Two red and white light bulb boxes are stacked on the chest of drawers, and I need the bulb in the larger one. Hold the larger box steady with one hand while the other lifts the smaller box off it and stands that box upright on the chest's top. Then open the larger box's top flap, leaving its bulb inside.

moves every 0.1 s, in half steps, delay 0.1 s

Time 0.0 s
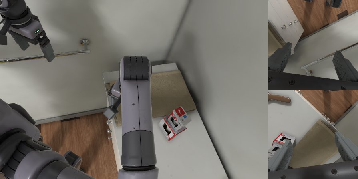C560 R511629305500600500409500542094e510592235 L432619349500600501409500541094e362577365

hold
R506498502502504502500
R514494505506510504500
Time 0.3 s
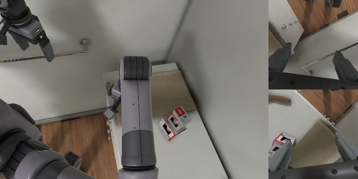C560 R511629305499600500409500542094e510592235 L432619349500600501409500541094e362577365

R533486510514524507500
R551476515523538511500
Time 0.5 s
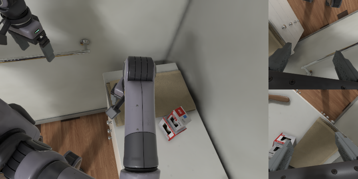C560 R513628306498600503412496547094e510593235 L432619349500600501409500541094e362577365

R567472513527548517500
R578468506527554521500
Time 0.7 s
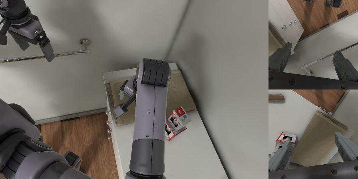C560 R522624308493598516424484563094e511597233 L432619349500600501409500541094e362577366

R586468496525556523500
R587472486523558527500
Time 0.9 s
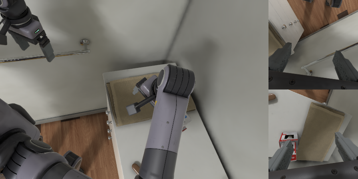C560 R531621307489595528441471576094e512601232 L432619349500600501409500541094e362577366

R587482478522558531500
R587490472518556531500
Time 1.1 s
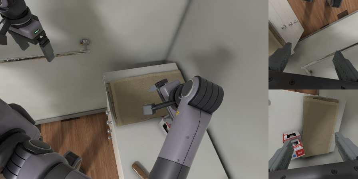C560 R538619305486592536458461582094e513603232 L432619349500600501409500541094e362577366

R584500468516554533500
R580510464514554537500
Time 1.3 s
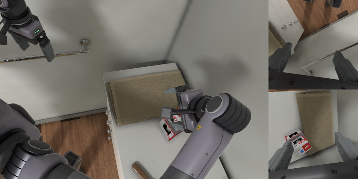C560 R550619301482586548487450586094e514607232 L432619349500600501409500541094e362577366

R576526464512554539500
R570540464508552542500e504510502
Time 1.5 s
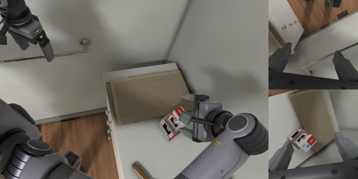C560 R558621297480581556513446583094e515611232 L432619349500600501409500541094e362577366

R563558469506550546500e498498498
R555570471506550546500e498504496
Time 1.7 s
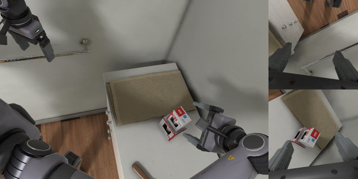C560 R565627293478575562537448577094e515611232 L432619349500600501409500541094e362576366

R545588478504548548500e502520500
R535604486503546550500
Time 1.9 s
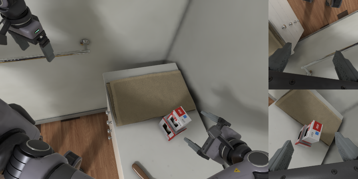C560 R569634291477571566554453569094e515611232 L432619349500600501409500541094e362577366

R522622495501544550500
R508634504499540550500
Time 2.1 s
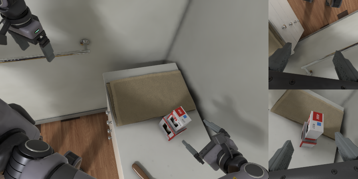C560 R572646290476566571573465558094e516614233 L432618349500600501409500541094e362576366

R498634508498536548500
R491628514498530542500
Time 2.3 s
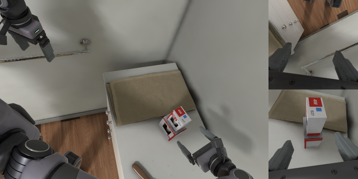C560 R572664291474561575589484543094e517620234 L432619349500600501409500541094e362576366

R491598514498522532500
R493564510497514520500
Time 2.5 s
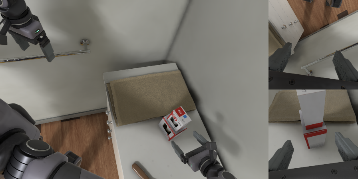C560 R572674292474558577593493537094e517622235 L432619349500600501409500541094e362576366

R496534506499508510500
hold
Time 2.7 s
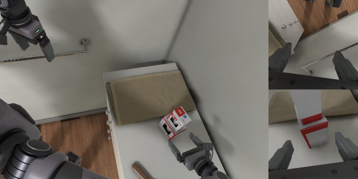C560 R571680292474557578595500532094e518626237 L432619349500600501409500541094e362576366

hold
hold
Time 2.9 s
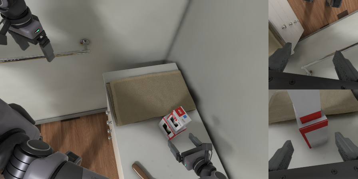C560 R571680293474557578595500532094e518627237 L432619349500600501409500541094e362576366

hold
R498504504504500500500
R495510512508500502500
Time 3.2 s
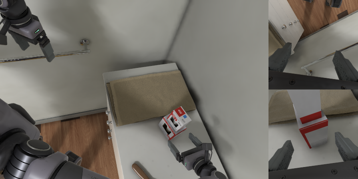C560 R571680293474557578595500532094e518627237 L432619349500600501409500541094e362576366

R489518523514500505500
R488522533518500507500
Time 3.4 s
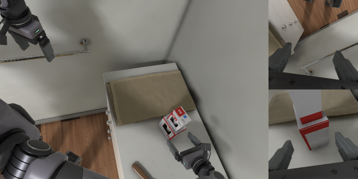C560 R570682295473552581595500532094e518629238 L432619349500600501409500541094e362576366

R486522539518500507500
R486516541516500505500
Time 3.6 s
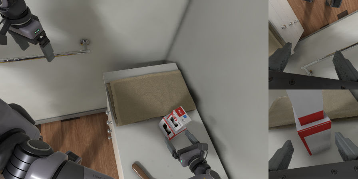C560 R569684298472547584595500532094e518631239 L432619349500600501409500541094e362576366

R488510539512500503500
R488506535508500504500
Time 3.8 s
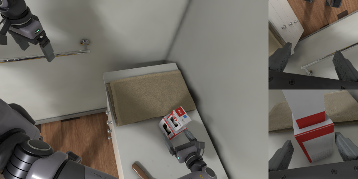C560 R567686304471540587595500532094e518635241 L432619349500600501409500541094e362576366

R483504523506500502500
R480502507504500502496
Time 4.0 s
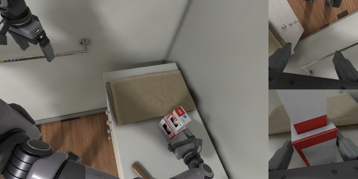C560 R565687306471538588595500532094e518636242 L432619349500600501409500541094e362576366

R486502497
R492502494
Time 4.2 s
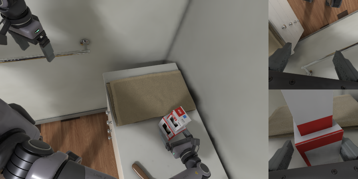C560 R563687307470537588595500532094e518635240 L432619349500600501409500541094e362576366

hold
R498500498500500500496
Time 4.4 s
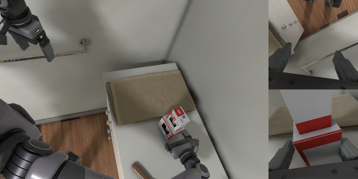C560 R563687306470537588595500532090e518634239 L432619349500600501409500541094e362576366

hold
R500500500500500500496
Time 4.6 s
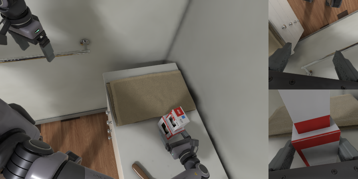C560 R563687306470537588595500532086e518633239 L432619349500600501409500541094e362576366

hold
R500500500500500500496
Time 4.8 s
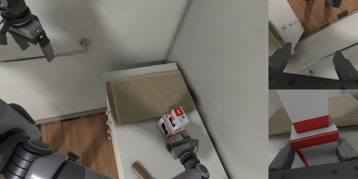C560 R563687306470537588595500532082e518633239 L432619349500600501409500541094e362576366

hold
R500500500500500500496
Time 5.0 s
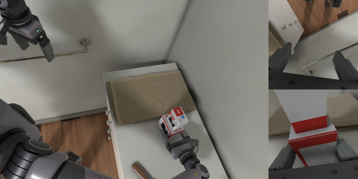C560 R563687306471537588595500532078e518633239 L432619349500600501409500541094e362576366

hold
R500500500500500500496
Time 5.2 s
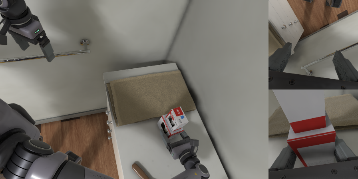C560 R563687306470537588595500532074e518633239 L432619349500600501409500541094e362576366

hold
R500500500500500500496
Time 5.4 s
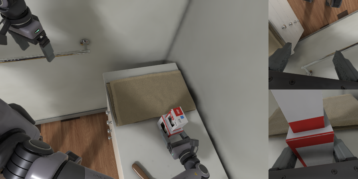C560 R563687306470537588595500532070e518633239 L432619349500600501409500541094e362576366

hold
R500500500500500500496
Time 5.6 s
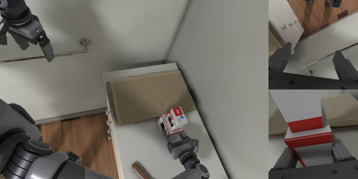C560 R563687306470537588595500532066e518633239 L432619349500600501409500541094e362576366

hold
R500500500500500500496
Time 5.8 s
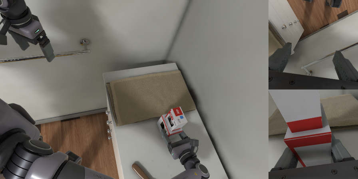C560 R563687306470537588595500532064e518633239 L432619349500600501409500541094e362576366

hold
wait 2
R500492500
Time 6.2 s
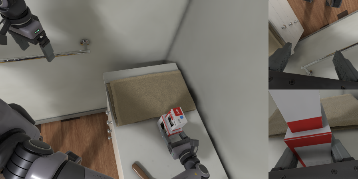C560 R563687306470537588595500532063e518633239 L432619349500600501409500541094e362576366

R500482500
R498466500 L504502498496494500500
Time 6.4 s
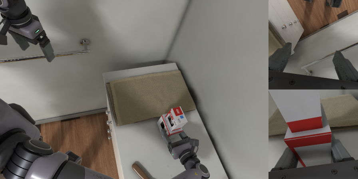C560 R563686306470537588595500532063e518633239 L432619349500600501409500541094e362576366

R494452500500498500500 L510504496492486502500
R480440501500496500500 L522508493486476505500
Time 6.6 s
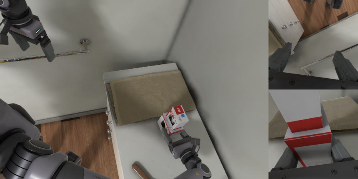C560 R562682306470537588595500532063e518630238 L432619348500600499408500538094e363577366

R464432504500494500500 L531508488480464505500
R446434507500490502500 L535506486476454505500
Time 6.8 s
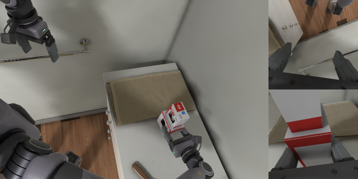C560 R560675307469537587594500534063e517624236 L435620347498600493404500528094e365578365

R434442509500488502500 L537502488474450503500
R426450512500486500500 L540498490472450501500
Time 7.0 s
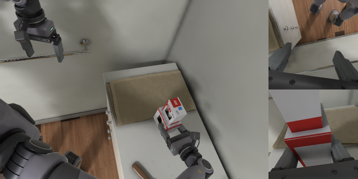C560 R552666308464538586592500538063e515611232 L440620346499598480400500505094e370581364

R422454512502486500500 L542498490470448498500
R419458512502484500500 L545502488472448493500
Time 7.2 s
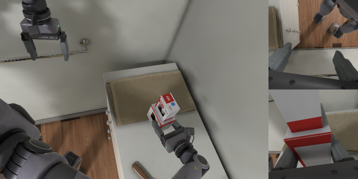C560 R543661310460537584590500543063e512604230 L445620344505595470401500485094e372583365

R417460512500482500500 L549510488474448491500
R417466512500480500500 L559526481473448489500e497518514
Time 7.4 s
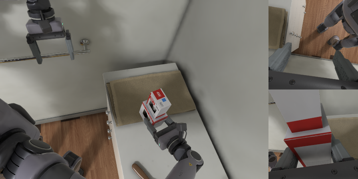C560 R536658311456537582588500547063e511601229 L449620343512592464404501471094e372584366

R413472512500478500500 L567544475473450487500e499522514
R411480512500476502500 L577562470477452485500
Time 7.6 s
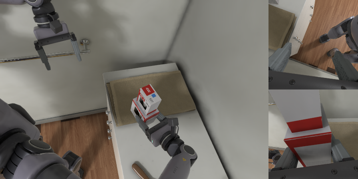C560 R527655312450537578584500554063e509597228 L456624341523588458412501453094e371586367

R411486512500474502500 L582578466479454485500
R413492512500474500500e498488506 L576582464483462485500
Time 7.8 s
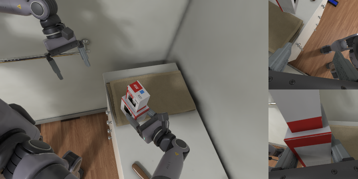C560 R517653314443537573579500561063e507594228 L464631338536582456422500438094e372590369

R416496510500474500500e502492508 L565574469487470487500
R426500508500476500500e504500508 L545552478492478490500
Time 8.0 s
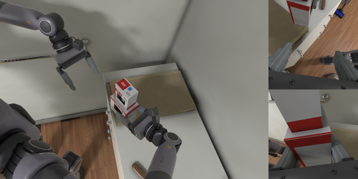C560 R505652315434538565571500571063e507593228 L474642333547577457433499426094e376595369

R442500507502480500500 L527534485498486494500
R462500506500488500500 L512516493
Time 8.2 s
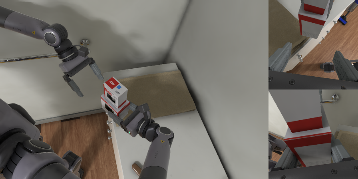C560 R499652316429537560565500576063e507593229 L477646331551575458437499422094e378597368

R478498503500494500500 L504504498
R490500501500496500500
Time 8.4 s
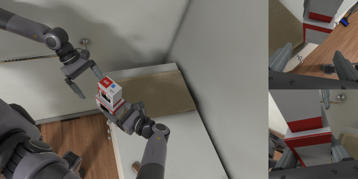C560 R496652317428538558563500578063e508593229 L478646331552575459438500422094e378597368

hold
hold
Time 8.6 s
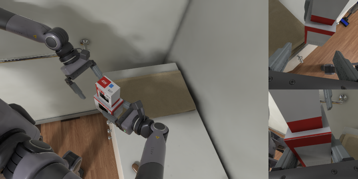C560 R496652317427538558562500578063e508594229 L478646331552575459438500422094e378597368

R500498500
L500500500498500500500
L506504496496500496500
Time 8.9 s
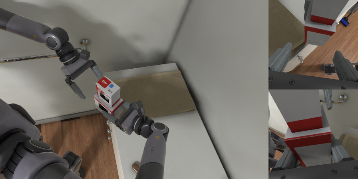C560 R496652317427538558562500578063e508594229 L478646331552575459438500422094e378597368

L511508489494500492500
L521514481487502485500
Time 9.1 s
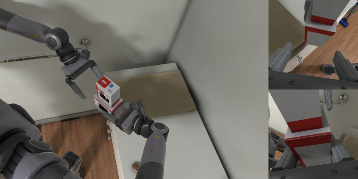C560 R496652317427538558562500578063e508594229 L478647331553573457438500422094e379599369

L533520472483502477500
L536522468479502475500
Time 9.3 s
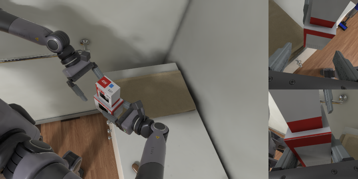C560 R496652317428538558562500578063e508594229 L481649328558567453437500422094e380605370

L538518466479502473496
L535514470481500475500
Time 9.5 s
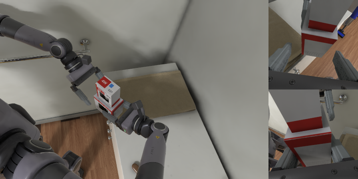C560 R496652317428538558562500578063e508594229 L484650325562560449436500423094e380609371

L529512475483500479500
L521508481487502485500
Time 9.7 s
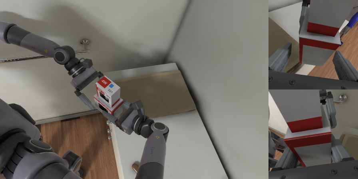C560 R496652317428538558562500578063e508594229 L488652322567549444436500423094e382617371

L513506489492502490496
L506502494496500496496
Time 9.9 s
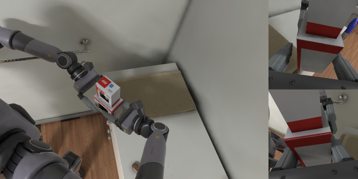C560 R496652317428538558562500578063e508594229 L491653319570541441435500424088e383625370

L500500498498500498496
L500500500500500500496
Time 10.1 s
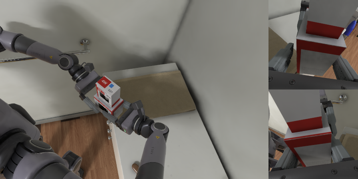C560 R496652317428538558562500578063e508594229 L492653319570539441435500424084e383626370

L500500502500500500496
L500500500500500500496
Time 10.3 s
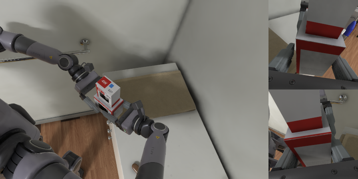C560 R496652317428538558562500578063e508594229 L492653319570539440435500424082e383626370

L500500500500500500496
L500500500500500500496
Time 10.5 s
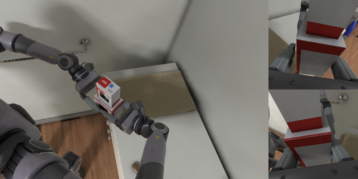C560 R496652317428538558562500578063e508594229 L492653319570539440435500424076e383626370

L500500500500500500496
L500500500500500500496
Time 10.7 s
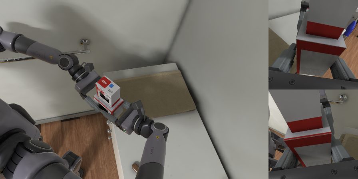C560 R496652317428538558562500578063e508594229 L492653319570539440435500424074e383626370

L500500500500500500496
L500500500500500500496
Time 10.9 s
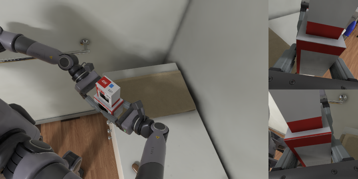C560 R496652317428538558562500578063e508594229 L492653319570539440435500424070e383626370

L500500500500500500496
L500500500500500500496
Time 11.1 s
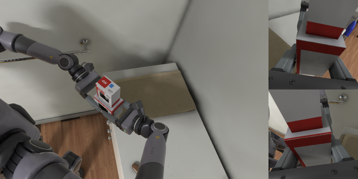C560 R496652317428538558562500578063e508594229 L492653319570539440435500424066e383626370

L500500500500500500496
hold
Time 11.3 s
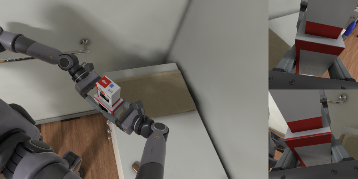C560 R496652317428538558562500578063e508594229 L492653319570539440435500424063e383626370

L500500502500500500496
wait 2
R500500498500500502531 L500500500
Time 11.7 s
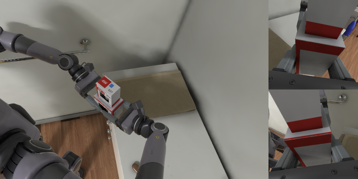C560 R496652317428538558563500578063e508594229 L492653319570539440435500424063e383626370

hold
hold
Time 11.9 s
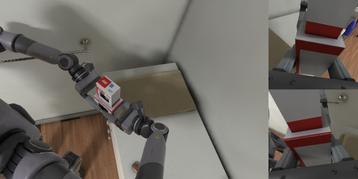C560 R496652317428537558563500578063e508594229 L491653319570539440435499424063e383626370

hold
R500500500
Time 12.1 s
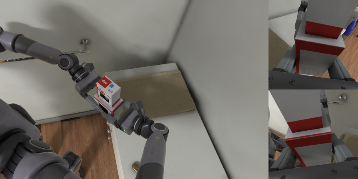C560 R496652317428537558563500578087e508594229 L492653319570539440435500424063e383626370

hold
R498496502
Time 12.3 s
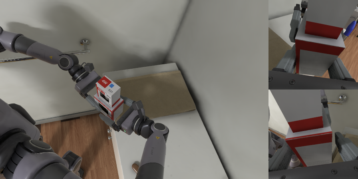C560 R496652317427537558563500578094e508594229 L492653319570539440435500424063e383626370

R496486502
R492468504500500498500
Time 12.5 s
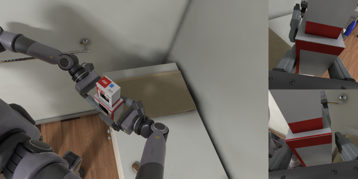C560 R495651317427537558563500578094e507593229 L492653319570539440435500424063e383626370

R488450509498500496500
R485438511498500496500e478464497
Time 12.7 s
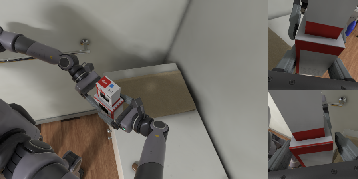C560 R495647318428538558563500578094e507592229 L492653319570539440435500424063e383626370

R485432511496500496500e476460499
R485434511496500494500e474462499
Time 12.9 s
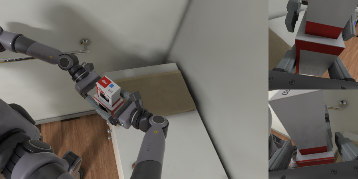C560 R493640319428540557563500578094e504588228 L492653319570539440435500424063e383626370

R487440511496500494500e474466499
R488452509496500496497
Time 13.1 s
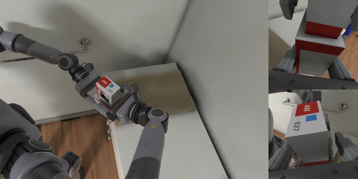C560 R491633320429543557563500578094e501584228 L492653319570539440435500424063e383626370

R492468506496500496500
R496482502
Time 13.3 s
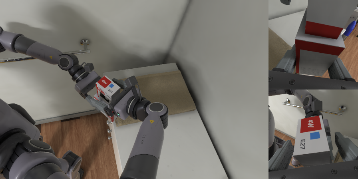C560 R490628321430545556563500578094e499580228 L492653319570539440435500424063e383626370

hold
R500498500
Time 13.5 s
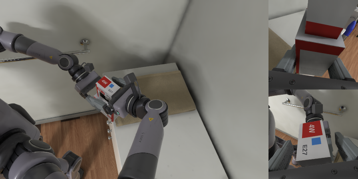C560 R490626321430545556563500578091e498579228 L492653319570539440435500424063e383626370

R500500500500500500497
hold
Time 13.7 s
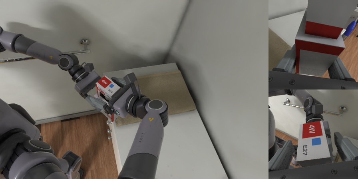C560 R490626321430545556563500578088e498579228 L492653319570539440435500424063e383626370

R500500500500500500497
hold
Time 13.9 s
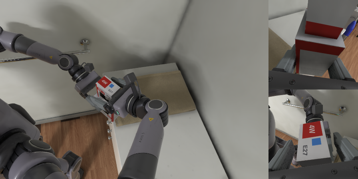C560 R490626321430545556563500578085e498579228 L492653319570539440435500424063e383626370

R500500500500500500497
hold
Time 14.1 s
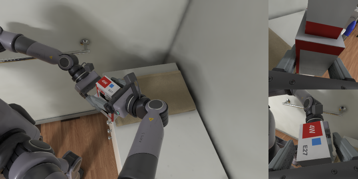C560 R490626321430545556563500578082e498579228 L492653319570539440435500424063e383626370

R500500500500500500497
hold
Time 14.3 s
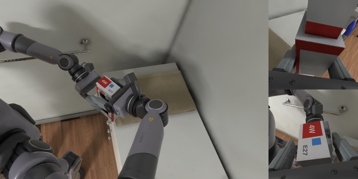C560 R490626321430545556563500578079e498579228 L492653319570539440435500424063e383626370

R500500500500500500497
hold
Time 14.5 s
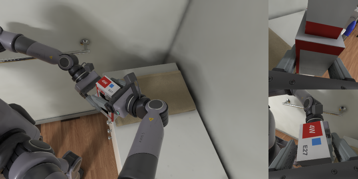C560 R490626321430545556563500578076e498579228 L492653319570539440435500424063e383626370

R500500500500500500497
hold
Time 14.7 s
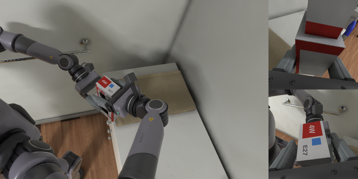C560 R490626321430545556563500578073e498579228 L492653319570539440435500424063e383626370

R500500500500500500497
hold
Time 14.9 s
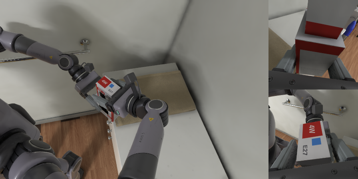C560 R490626321430545556563500578070e498579228 L492653319570539440435500424063e383626370

R500500500500500500497
hold
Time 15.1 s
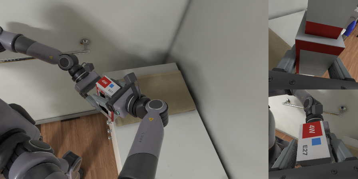C560 R490626321430545556563500578067e498579228 L492653319570539440435500424063e383626370

R500500500500500500497
hold
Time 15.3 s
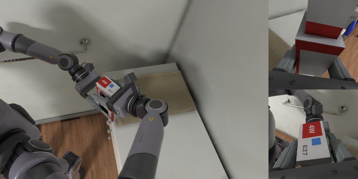C560 R490626321430545556563500578064e498579228 L492653319570539440435500424063e383626370

R500500500500500500497
hold
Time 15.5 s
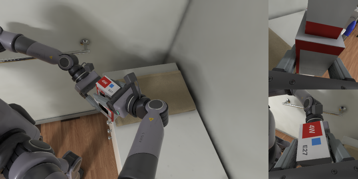C560 R490626321430545556563500578061e498579228 L492653319570539440435500424063e383626370

R500500500500500500497
hold
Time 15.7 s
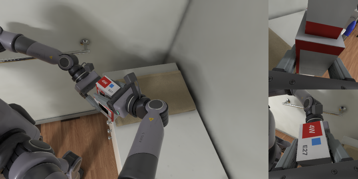C560 R490626321430545556563500578058e498579228 L492653319570539440435500424063e383626370

R500500500500500500497
hold
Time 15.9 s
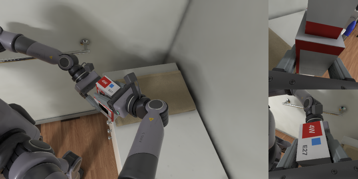C560 R490626321430545556563500578055e498579228 L492653319570539440435500424063e383626370

R500500500500500500497
hold
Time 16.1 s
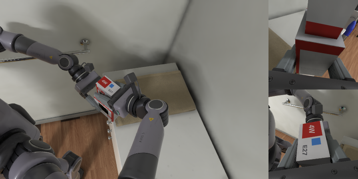C560 R490626321430545556563500578052e498579228 L492653319570539440435500424063e383626370

R500500500500500500497
hold
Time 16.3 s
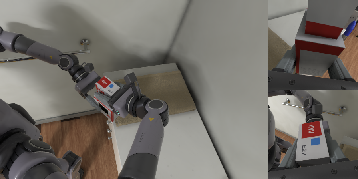C560 R490626321430545556563500578049e498579228 L492653319570539440435500424063e383626370

R500500500500500500497
hold
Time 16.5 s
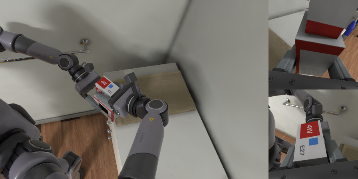C560 R490626321430545556563500578046e498579228 L492653319570539440435500424063e383626370

R500500500500500500497
hold
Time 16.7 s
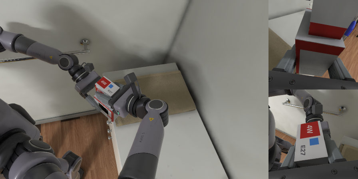C560 R490626321430545556563500578046e498579228 L492653319570539440435500424063e383626370

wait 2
R500492500
R506484496
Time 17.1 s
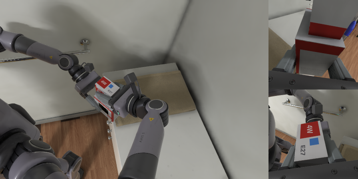C560 R490626321430545556563501578046e498579228 L492653319570539440435500424063e383626370

R531482478500506500500
R558484461500514500500e477494477
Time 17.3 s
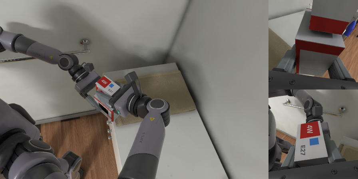C560 R493624319431545557564501577046e496579227 L491653319570539440435500424063e383626370

R577488446502518500500e477496475
R585498442502518500500e485504479
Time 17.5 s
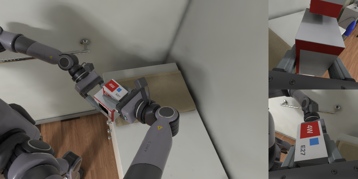C560 R499622315434545560568500573046e495578225 L492653319570539440435500424063e383626370

R587514442500518500500e497512484
R581534446500516500500e507518490
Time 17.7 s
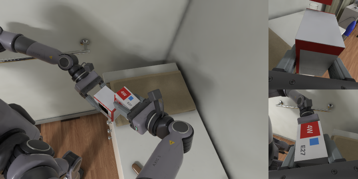C560 R511623307440545566574500567046e493580222 L491653319570539440435500424063e383626370

R558564461500512500500e520526495
R535592478e528534499
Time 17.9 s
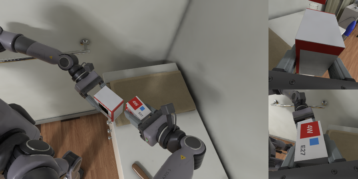C560 R518630302443545569577500564046e495582221 L491653319570539440435500424063e383626370

R516608491500502500500e534540504
R504612500e534542506
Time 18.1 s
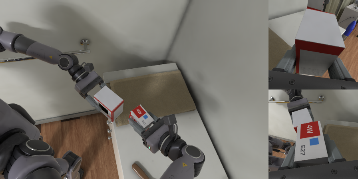C560 R519638301444545569578500563046e497584221 L492653319570539440435500424063e383626370

R498612502e537544510
R500610502
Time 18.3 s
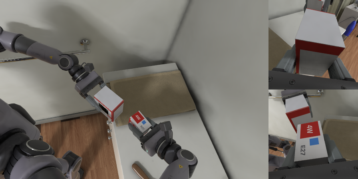C560 R519651301444545570578500563046e501589222 L492653319570539440435500424063e383626370

R502610500
R500608500
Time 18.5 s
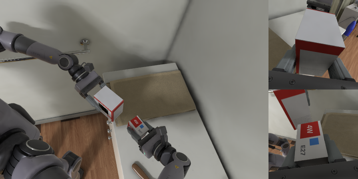C560 R520663301444545569578500563046e505595224 L492653319570539440435500424063e383626370

R500600502
R500584502
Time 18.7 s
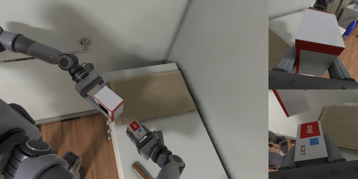C560 R519675301443545569577500563046e509601225 L492653319570539440435500424063e383626370

R500562500
R500542500
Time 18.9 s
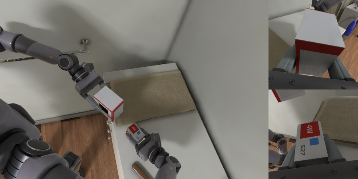C560 R519683301443545569577500563046e512607227 L492653319570539440435500424063e383626370

R500524500
R500512500
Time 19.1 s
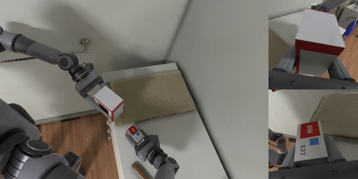C560 R519687301443545569577500563046e513610229 L492653319570539440435500424063e383626370

hold
R500504500
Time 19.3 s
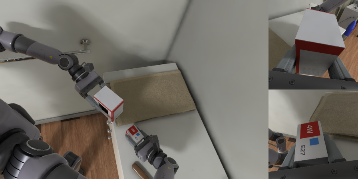C560 R519688301444545569578500563046e513611229 L491653319570539440435500424063e383626370

hold
hold
R500500500
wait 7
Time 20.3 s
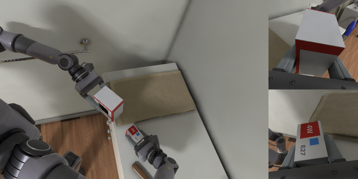C560 R519688301444545569578500563046e513611229 L492653319570539440435500424063e383626370

R500500500500500500526
hold
hold
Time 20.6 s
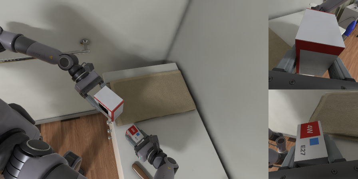C560 R519688301444545569578500563047e513611229 L492653319570539440435500424063e383626370

hold
R502498498
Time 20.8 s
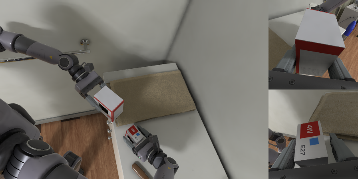C560 R519688301444545569578500563072e513611229 L492653319570539440435500424063e383626370

R508494492
R515486481
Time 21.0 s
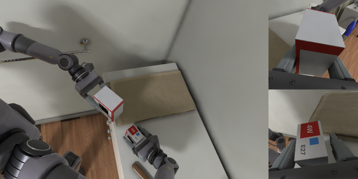C560 R520688300444545569578500563072e513611229 L492653319570539440435500424063e383626370

R526468467
R528448463498498500522
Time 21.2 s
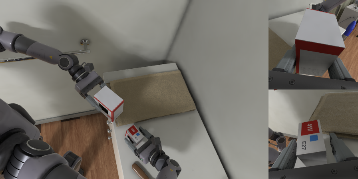C560 R522686298444545569578500563072e513610228 L492653319570539440435500424063e383626370

R501430488494494504500
R467418520492490506500
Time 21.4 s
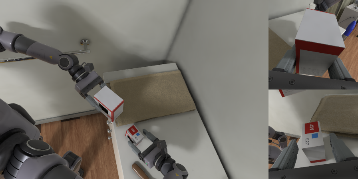C560 R525679294443546568577501564072e511607227 L492653319570539440435500424063e383626370

R448414541492486506500
R442416547492486506500
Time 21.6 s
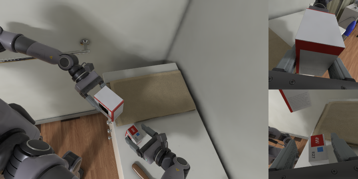C560 R518667299438546563573506568094e508600225 L491653319570539440435500424063e383626370

R442420549492486506500
R440420549492486506500
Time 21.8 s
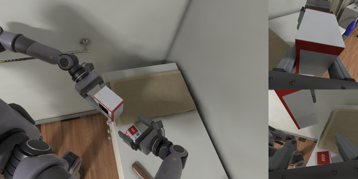C560 R513661303435547559570509570094e507598225 L492653319570539440435500424063e383626370

R440420549492486506500e499480512
R444428547492488506500e503486516
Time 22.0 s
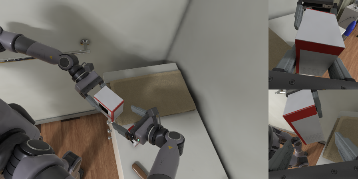C560 R507652309431547554566512574094e507595226 L492653319570539440435500424063e383626370

R450454543494492506500e507496514
R456480534498494504500
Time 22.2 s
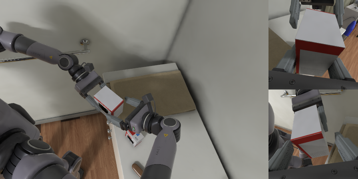C560 R501644314427547550563516576094e507593227 L491653319570539440435500424063e383626370

R469498522
R483506511
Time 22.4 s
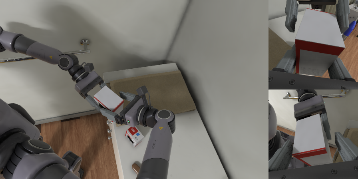C560 R496643318426547548561517577094e508594229 L492653319570539440435500424063e383626370

R494504504
hold
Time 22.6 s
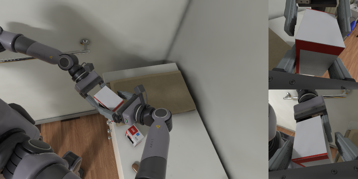C560 R495644318426546548561517577094e508595229 L492653319570539440435500424063e383626370

hold
R500500500
hold
R502500504
R504500506
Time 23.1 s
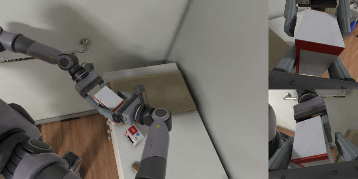C560 R495644319426546549561517577094e508595229 L492653319570539440435500424063e383626370

R506500508
R506500508
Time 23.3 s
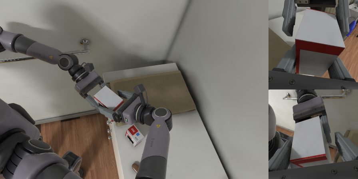C560 R496644319426546549561517577094e509596230 L492653319570539440435500424063e383626370

R506500508
R506500506
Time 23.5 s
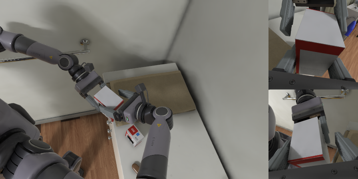C560 R496644320426546549561517577094e510597230 L492653319570539440435500424063e383626370

R500500500
hold
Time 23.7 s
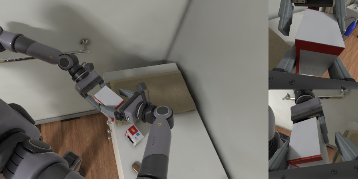C560 R497644321426546549561517577094e510597230 L492653319570539441436499423063e383626370

hold
hold
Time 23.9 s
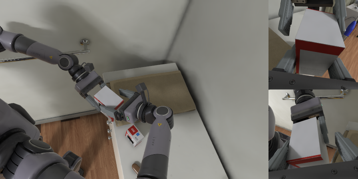C560 R497644320426546549561517577094e510597230 L492653319570539440435500424063e383626370

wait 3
R502498502
R502496502
R500494502
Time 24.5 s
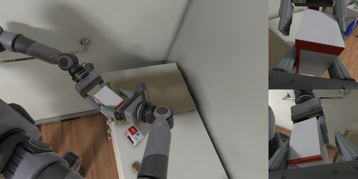C560 R497644320426546549561517577094e510597230 L492653319570539440435499424063e383626370

R500490500
R500490500
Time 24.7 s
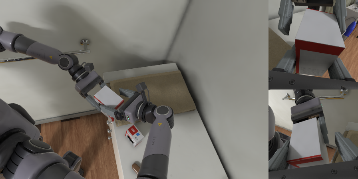C560 R497643321426546549561517577094e510596230 L492653319570539441436499423063e383626370

R502488502
R502486502
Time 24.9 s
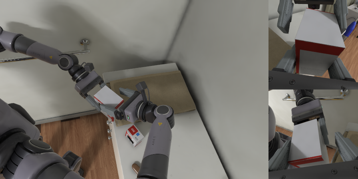C560 R497642321426546549561517577094e509596230 L492653319570539440436499424063e383626370

R502484502498500500500
R502482502
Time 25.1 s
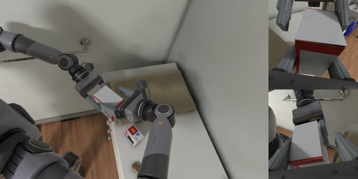C560 R497641321426546549561517577094e509596230 L492653319570539440436499423063e383626370

R502480502
R502476504
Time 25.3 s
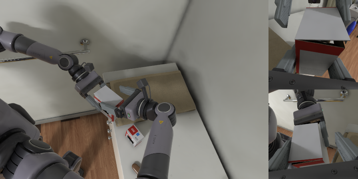C560 R497638321426547548561518577094e509595230 L492653319570539441436499423063e383626370

R504472506
R506470508
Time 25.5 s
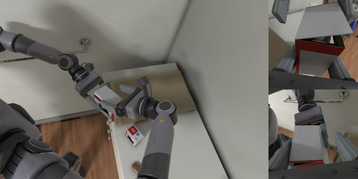C560 R497636321426547548561517577094e509595230 L492653319570539441436499424063e383626370

R511468511
R513468517e507496516
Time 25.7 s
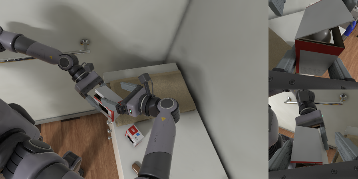C560 R498632323426547549561517577094e509595231 L492653319570539440435500424063e383626370

R517470523
R521472529
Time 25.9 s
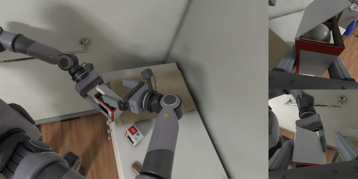C560 R500629324426547548561518577094e510594232 L492653319570539440435500424063e383626370

R528480535
R530488537
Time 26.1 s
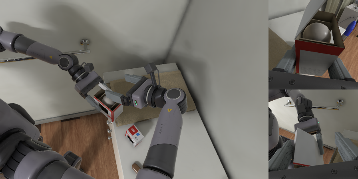C560 R502626327426547548561518577094e511595235 L491653319570539440435500424063e383626370

R528498537
R526504533
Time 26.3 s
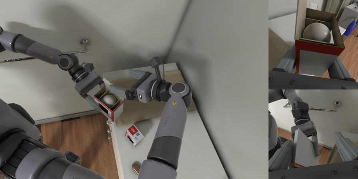C560 R505625331426547548561518577094e513594240 L492653319570539440435500424063e383626370

R523510529
R519512525
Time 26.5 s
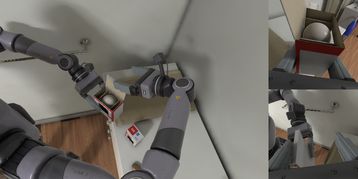C560 R508625335426546548561518577094e514593245 L491653319570540440435499424063e383626370

R513512517
R507508512
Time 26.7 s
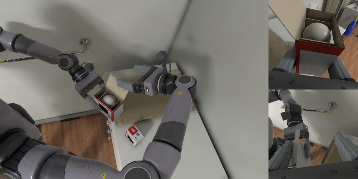C560 R511627338426546548561518577094e515593250 L492653319570539440435500424063e383626370

R504502506
R502500502
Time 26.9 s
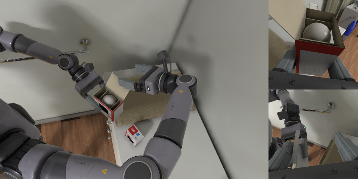C560 R511627339426546548561518577094e515593250 L492653319570539440435500424063e383626370

hold
hold
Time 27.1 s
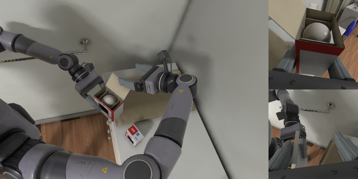C560 R511627339426546549561517577094e515593251 L492653319570539440435500424063e383626370

R505500490
R515500477
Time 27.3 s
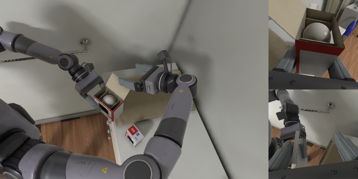C560 R511627339426546549561517577094e515593250 L492653319570539440435500424063e383626370

R526500459e499512476
R533504442502500500500e498520462
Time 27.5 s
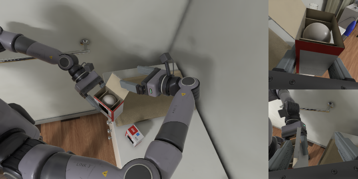C560 R515627334426546549562518577094e515594247 L492653319570539440435500424063e383626370

R521518435506500500500e497532446
R503534436510500499500e489522440
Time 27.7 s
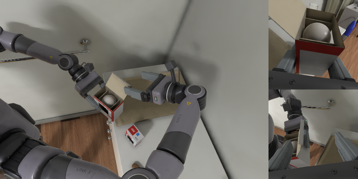C560 R517629327426546550562516577094e515598241 L492653319570539440435500424063e383626370

R485546443512500499500e481506445
R473552447514500497500e475494449
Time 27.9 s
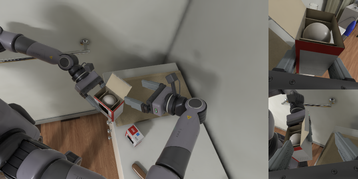C560 R517632322426544552562513577094e514599238 L492653319570539440435500424063e383626370

R465558450514500497500e474488455
R462562452516500499500e474484463
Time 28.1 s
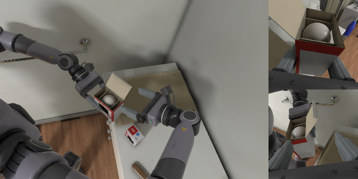C560 R513638316427542554562508578094e511598232 L492653319570539440435500424063e383626370

R456564458516500499500
R451548484510500499500
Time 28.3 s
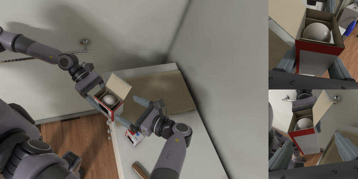C560 R509645311427538557562503578094e508596228 L492653319570539440435500424063e383626370

R453528514
R457516528
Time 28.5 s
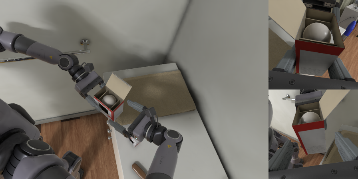C560 R502650312427537558562500578094e507596226 L492653319570539440435500424063e383626370

R461510530498500500496
R471506521
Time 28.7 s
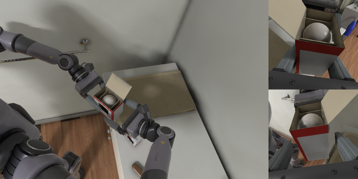C560 R499651314427537558562500578094e508597226 L492653319570539440435500424063e383626370

R483504513
R492502506
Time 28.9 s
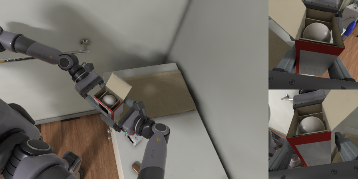C560 R496652316427537558562500578090e508597227 L492653319570539440435500424063e383626370

R498500502500500500496
R500500500
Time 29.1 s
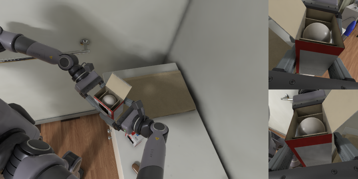C560 R496652317427537558562500578086e508598227 L492653319570539440435500424063e383626370

R500500500500500500496
hold
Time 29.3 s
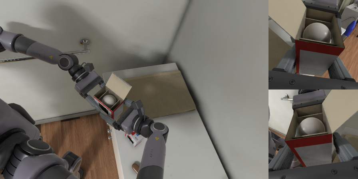C560 R496652317427537558562500578082e508598227 L492653319570539440435500424063e383626370

R500500500500500500496
hold
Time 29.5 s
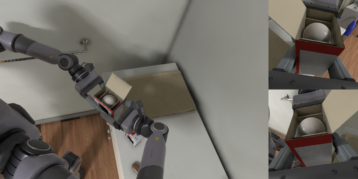C560 R496652317427537558562500578078e508598227 L492653319570539440435500424063e383626370

R500500498500500500496
hold
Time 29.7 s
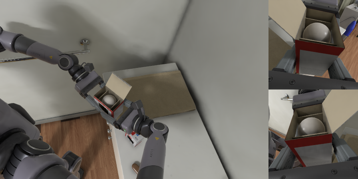C560 R496652317427537558562500578074e508598227 L492653319570539440435500424063e383626370

R500500500500500500496
hold
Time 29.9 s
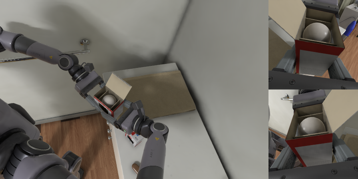C560 R496652317427537558562500578070e508598227 L492653319570539440435500424063e383626370

R500500500500500500496
hold
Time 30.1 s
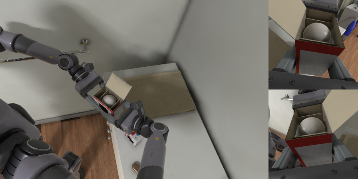C560 R496652317427537558562500578066e508598227 L492653319570539440435500424063e383626370

R500500500500500500496
hold
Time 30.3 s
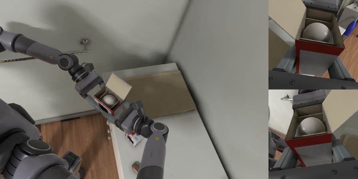C560 R496652317427537558562500578064e508598227 L491653319570539440435500424063e383626370

R500500500500500500496
hold
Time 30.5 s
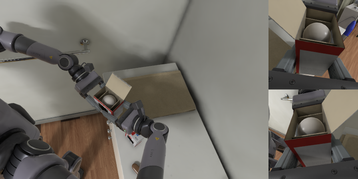C560 R496652317427537558562500578063e508598227 L492653319570539440435500424063e383626370

hold
hold
L500500500500500500531
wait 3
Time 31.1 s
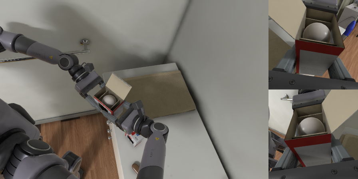C560 R496652317427537558562500578063e508598227 L492653319570539440435500424063e383626370

hold
hold
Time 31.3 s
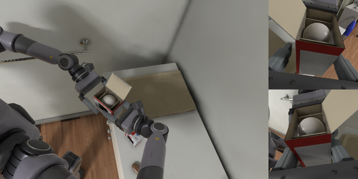C560 R496652317427537558562500578063e508598227 L492653319570539440435500424094e383626370

L496500504502500502500
L490498508504500506500
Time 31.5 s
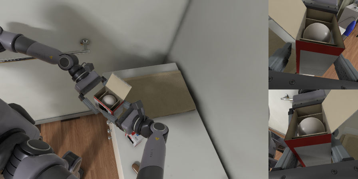C560 R496652317427537558562500578063e508598227 L491653319570540440435500424094e383626370

L481496515511500513500
L469494526517500521500
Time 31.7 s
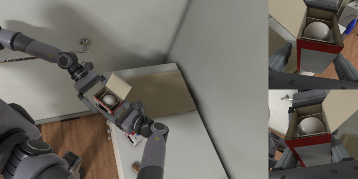C560 R496652317427537558562500578063e508598227 L489653321568545442435499424094e382621371

R506500498 L460486534523500527500
R516500497500502500500 L456478536526500531500
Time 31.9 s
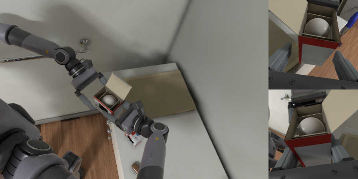C560 R496652317427537558562500578063e508598227 L485652324563556446435500424094e381612371

R536500494500506500500 L458470534526500531500
R562500491502512500500 L462468532525500529500
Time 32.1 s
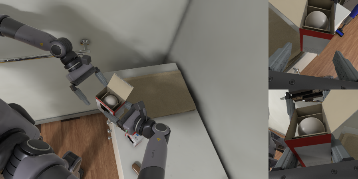C560 R498652316428537558563501577063e508598227 L481649327557566451435499424094e380607371

R583500488502514500500 L471470525519500523500
R599502485500518500500 L481478515513500515500
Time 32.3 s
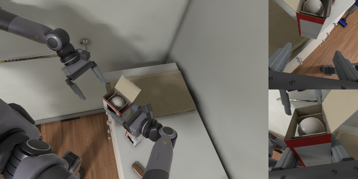C560 R506652315431537562567500574063e508598227 L477646331550575458436500423094e379599369

R607508485500522500500 L490488508506500510500
R609514485500524500500
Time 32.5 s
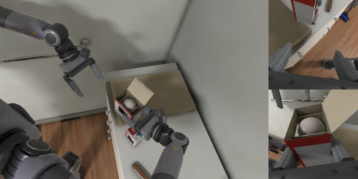C560 R517652313436537567572500569063e509600227 L476644332547579461436500423094e379595367

R611520484500526500500 L500500500
R609528487500530500500
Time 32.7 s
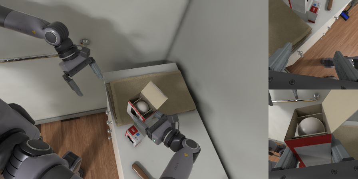C560 R529654311442537573578500562063e511603228 L475644332546580461436499423094e379595367

R607534487500532500500
R605540487500534500500
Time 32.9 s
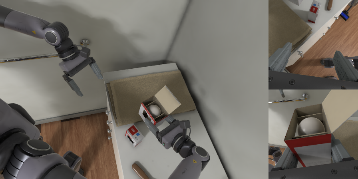C560 R544658309453537580586500551063e513609230 L475644332546580461436499423094e379595367

R597550487500530500500
R582560490500524500500
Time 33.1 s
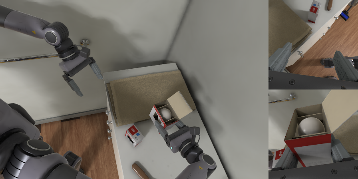C560 R552662308461537584591500542063e514612231 L475644332546580461436499423094e379595367

R558572495500518500500
R530582498500510498500
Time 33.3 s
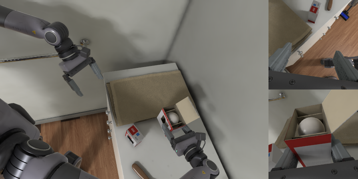C560 R560669306467537587594500535063e516618233 L475644332546580461436499423094e379595367

R510580501
R502568502
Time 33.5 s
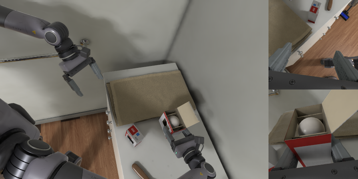C560 R563678306470537588595500533063e517625236 L475644332546580461436499423094e379595367

R500548502
R500526502
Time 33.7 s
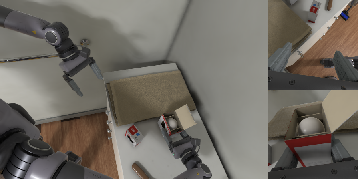C560 R563686306470537588595500533063e518632239 L476644332546580461436499423094e379595367

R500510500
hold
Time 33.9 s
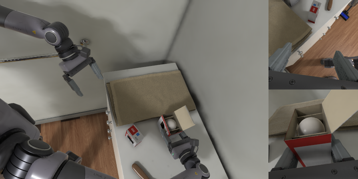C560 R563687306470537588595500533063e518633240 L475644332546580461436499423094e379595367

hold
hold
R500502500498500500531
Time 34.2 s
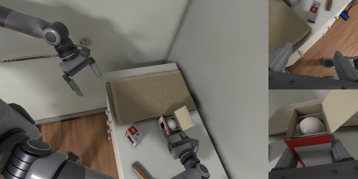C560 R563687306470537588595500532063e518633240 L475644332546580461436499423094e379595367

hold
hold
hold
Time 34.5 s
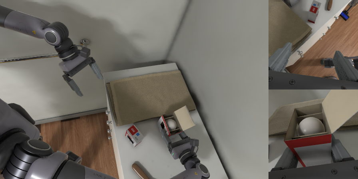C560 R563687306470537588595500532063e518633240 L475644332546580461436499423094e379595367

hold
hold
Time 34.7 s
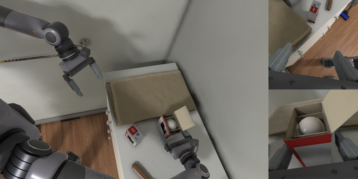C560 R563687306470537588595500532094e518633240 L475644332546580461436499423094e379595367

R500498500
R502496492496500498500
R507494482490502497500
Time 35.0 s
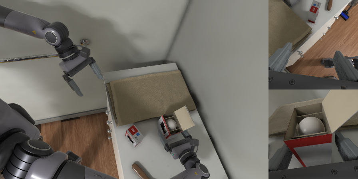C560 R563687306470537588595500532094e518633240 L475644332546580461436499423094e379595367

R512490463480502493500
R516482451472500491500
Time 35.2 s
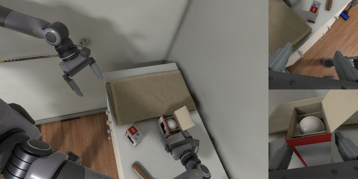C560 R563686304471541586595500532094e518631239 L475644332546580461436499423094e379595367

R517468443467500490500
R517452445467500488500
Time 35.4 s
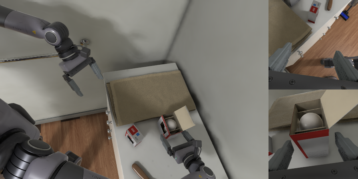C560 R565685299473551582595500532094e517626236 L475644332546580461436499423094e379595367

R516438453471498489500
R512432463476498493500
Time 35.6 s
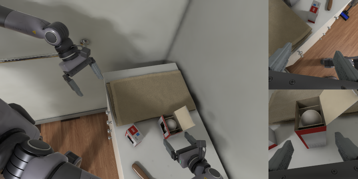C560 R568678292476564573595500532094e516616233 L475644332546580461436499423094e379595367

R507446474482500495500
R505466484490500497500
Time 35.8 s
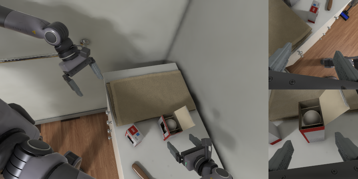C560 R569672289477569568595500532094e515613232 L475644332546580461436499423094e379595367

R502484494496500498500
hold
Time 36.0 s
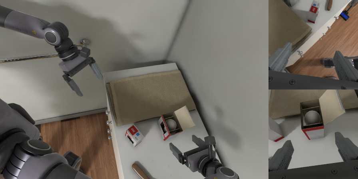C560 R569668287478573565595500532094e514610231 L475644332546580461436499423094e379595367

hold
hold
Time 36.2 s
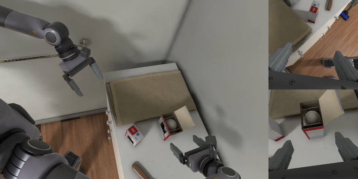C560 R569667287478573565595500532094e514609231 L475644332546580461436499423094e379595367

hold
hold
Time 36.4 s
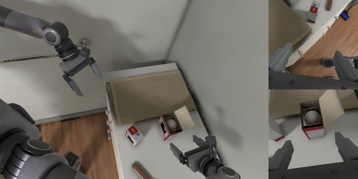C560 R569667287478573565595500532094e514609231 L475644332546580461436499423094e379595367

hold
hold
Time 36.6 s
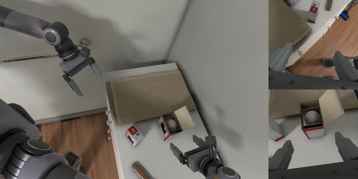C560 R569667287478573565595500532094e514609231 L475644332546580461436499423094e379595367

hold
hold
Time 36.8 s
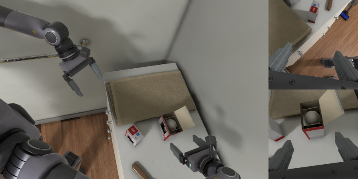C560 R569667287478573565595500532094e514610231 L475644332546580461436499423094e379595367

hold
hold
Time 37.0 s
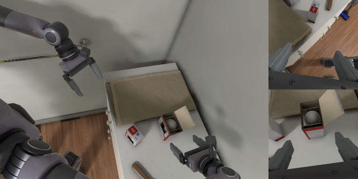C560 R569667287478573565595500532094e514610231 L475644332546580461436499423094e379595367

done
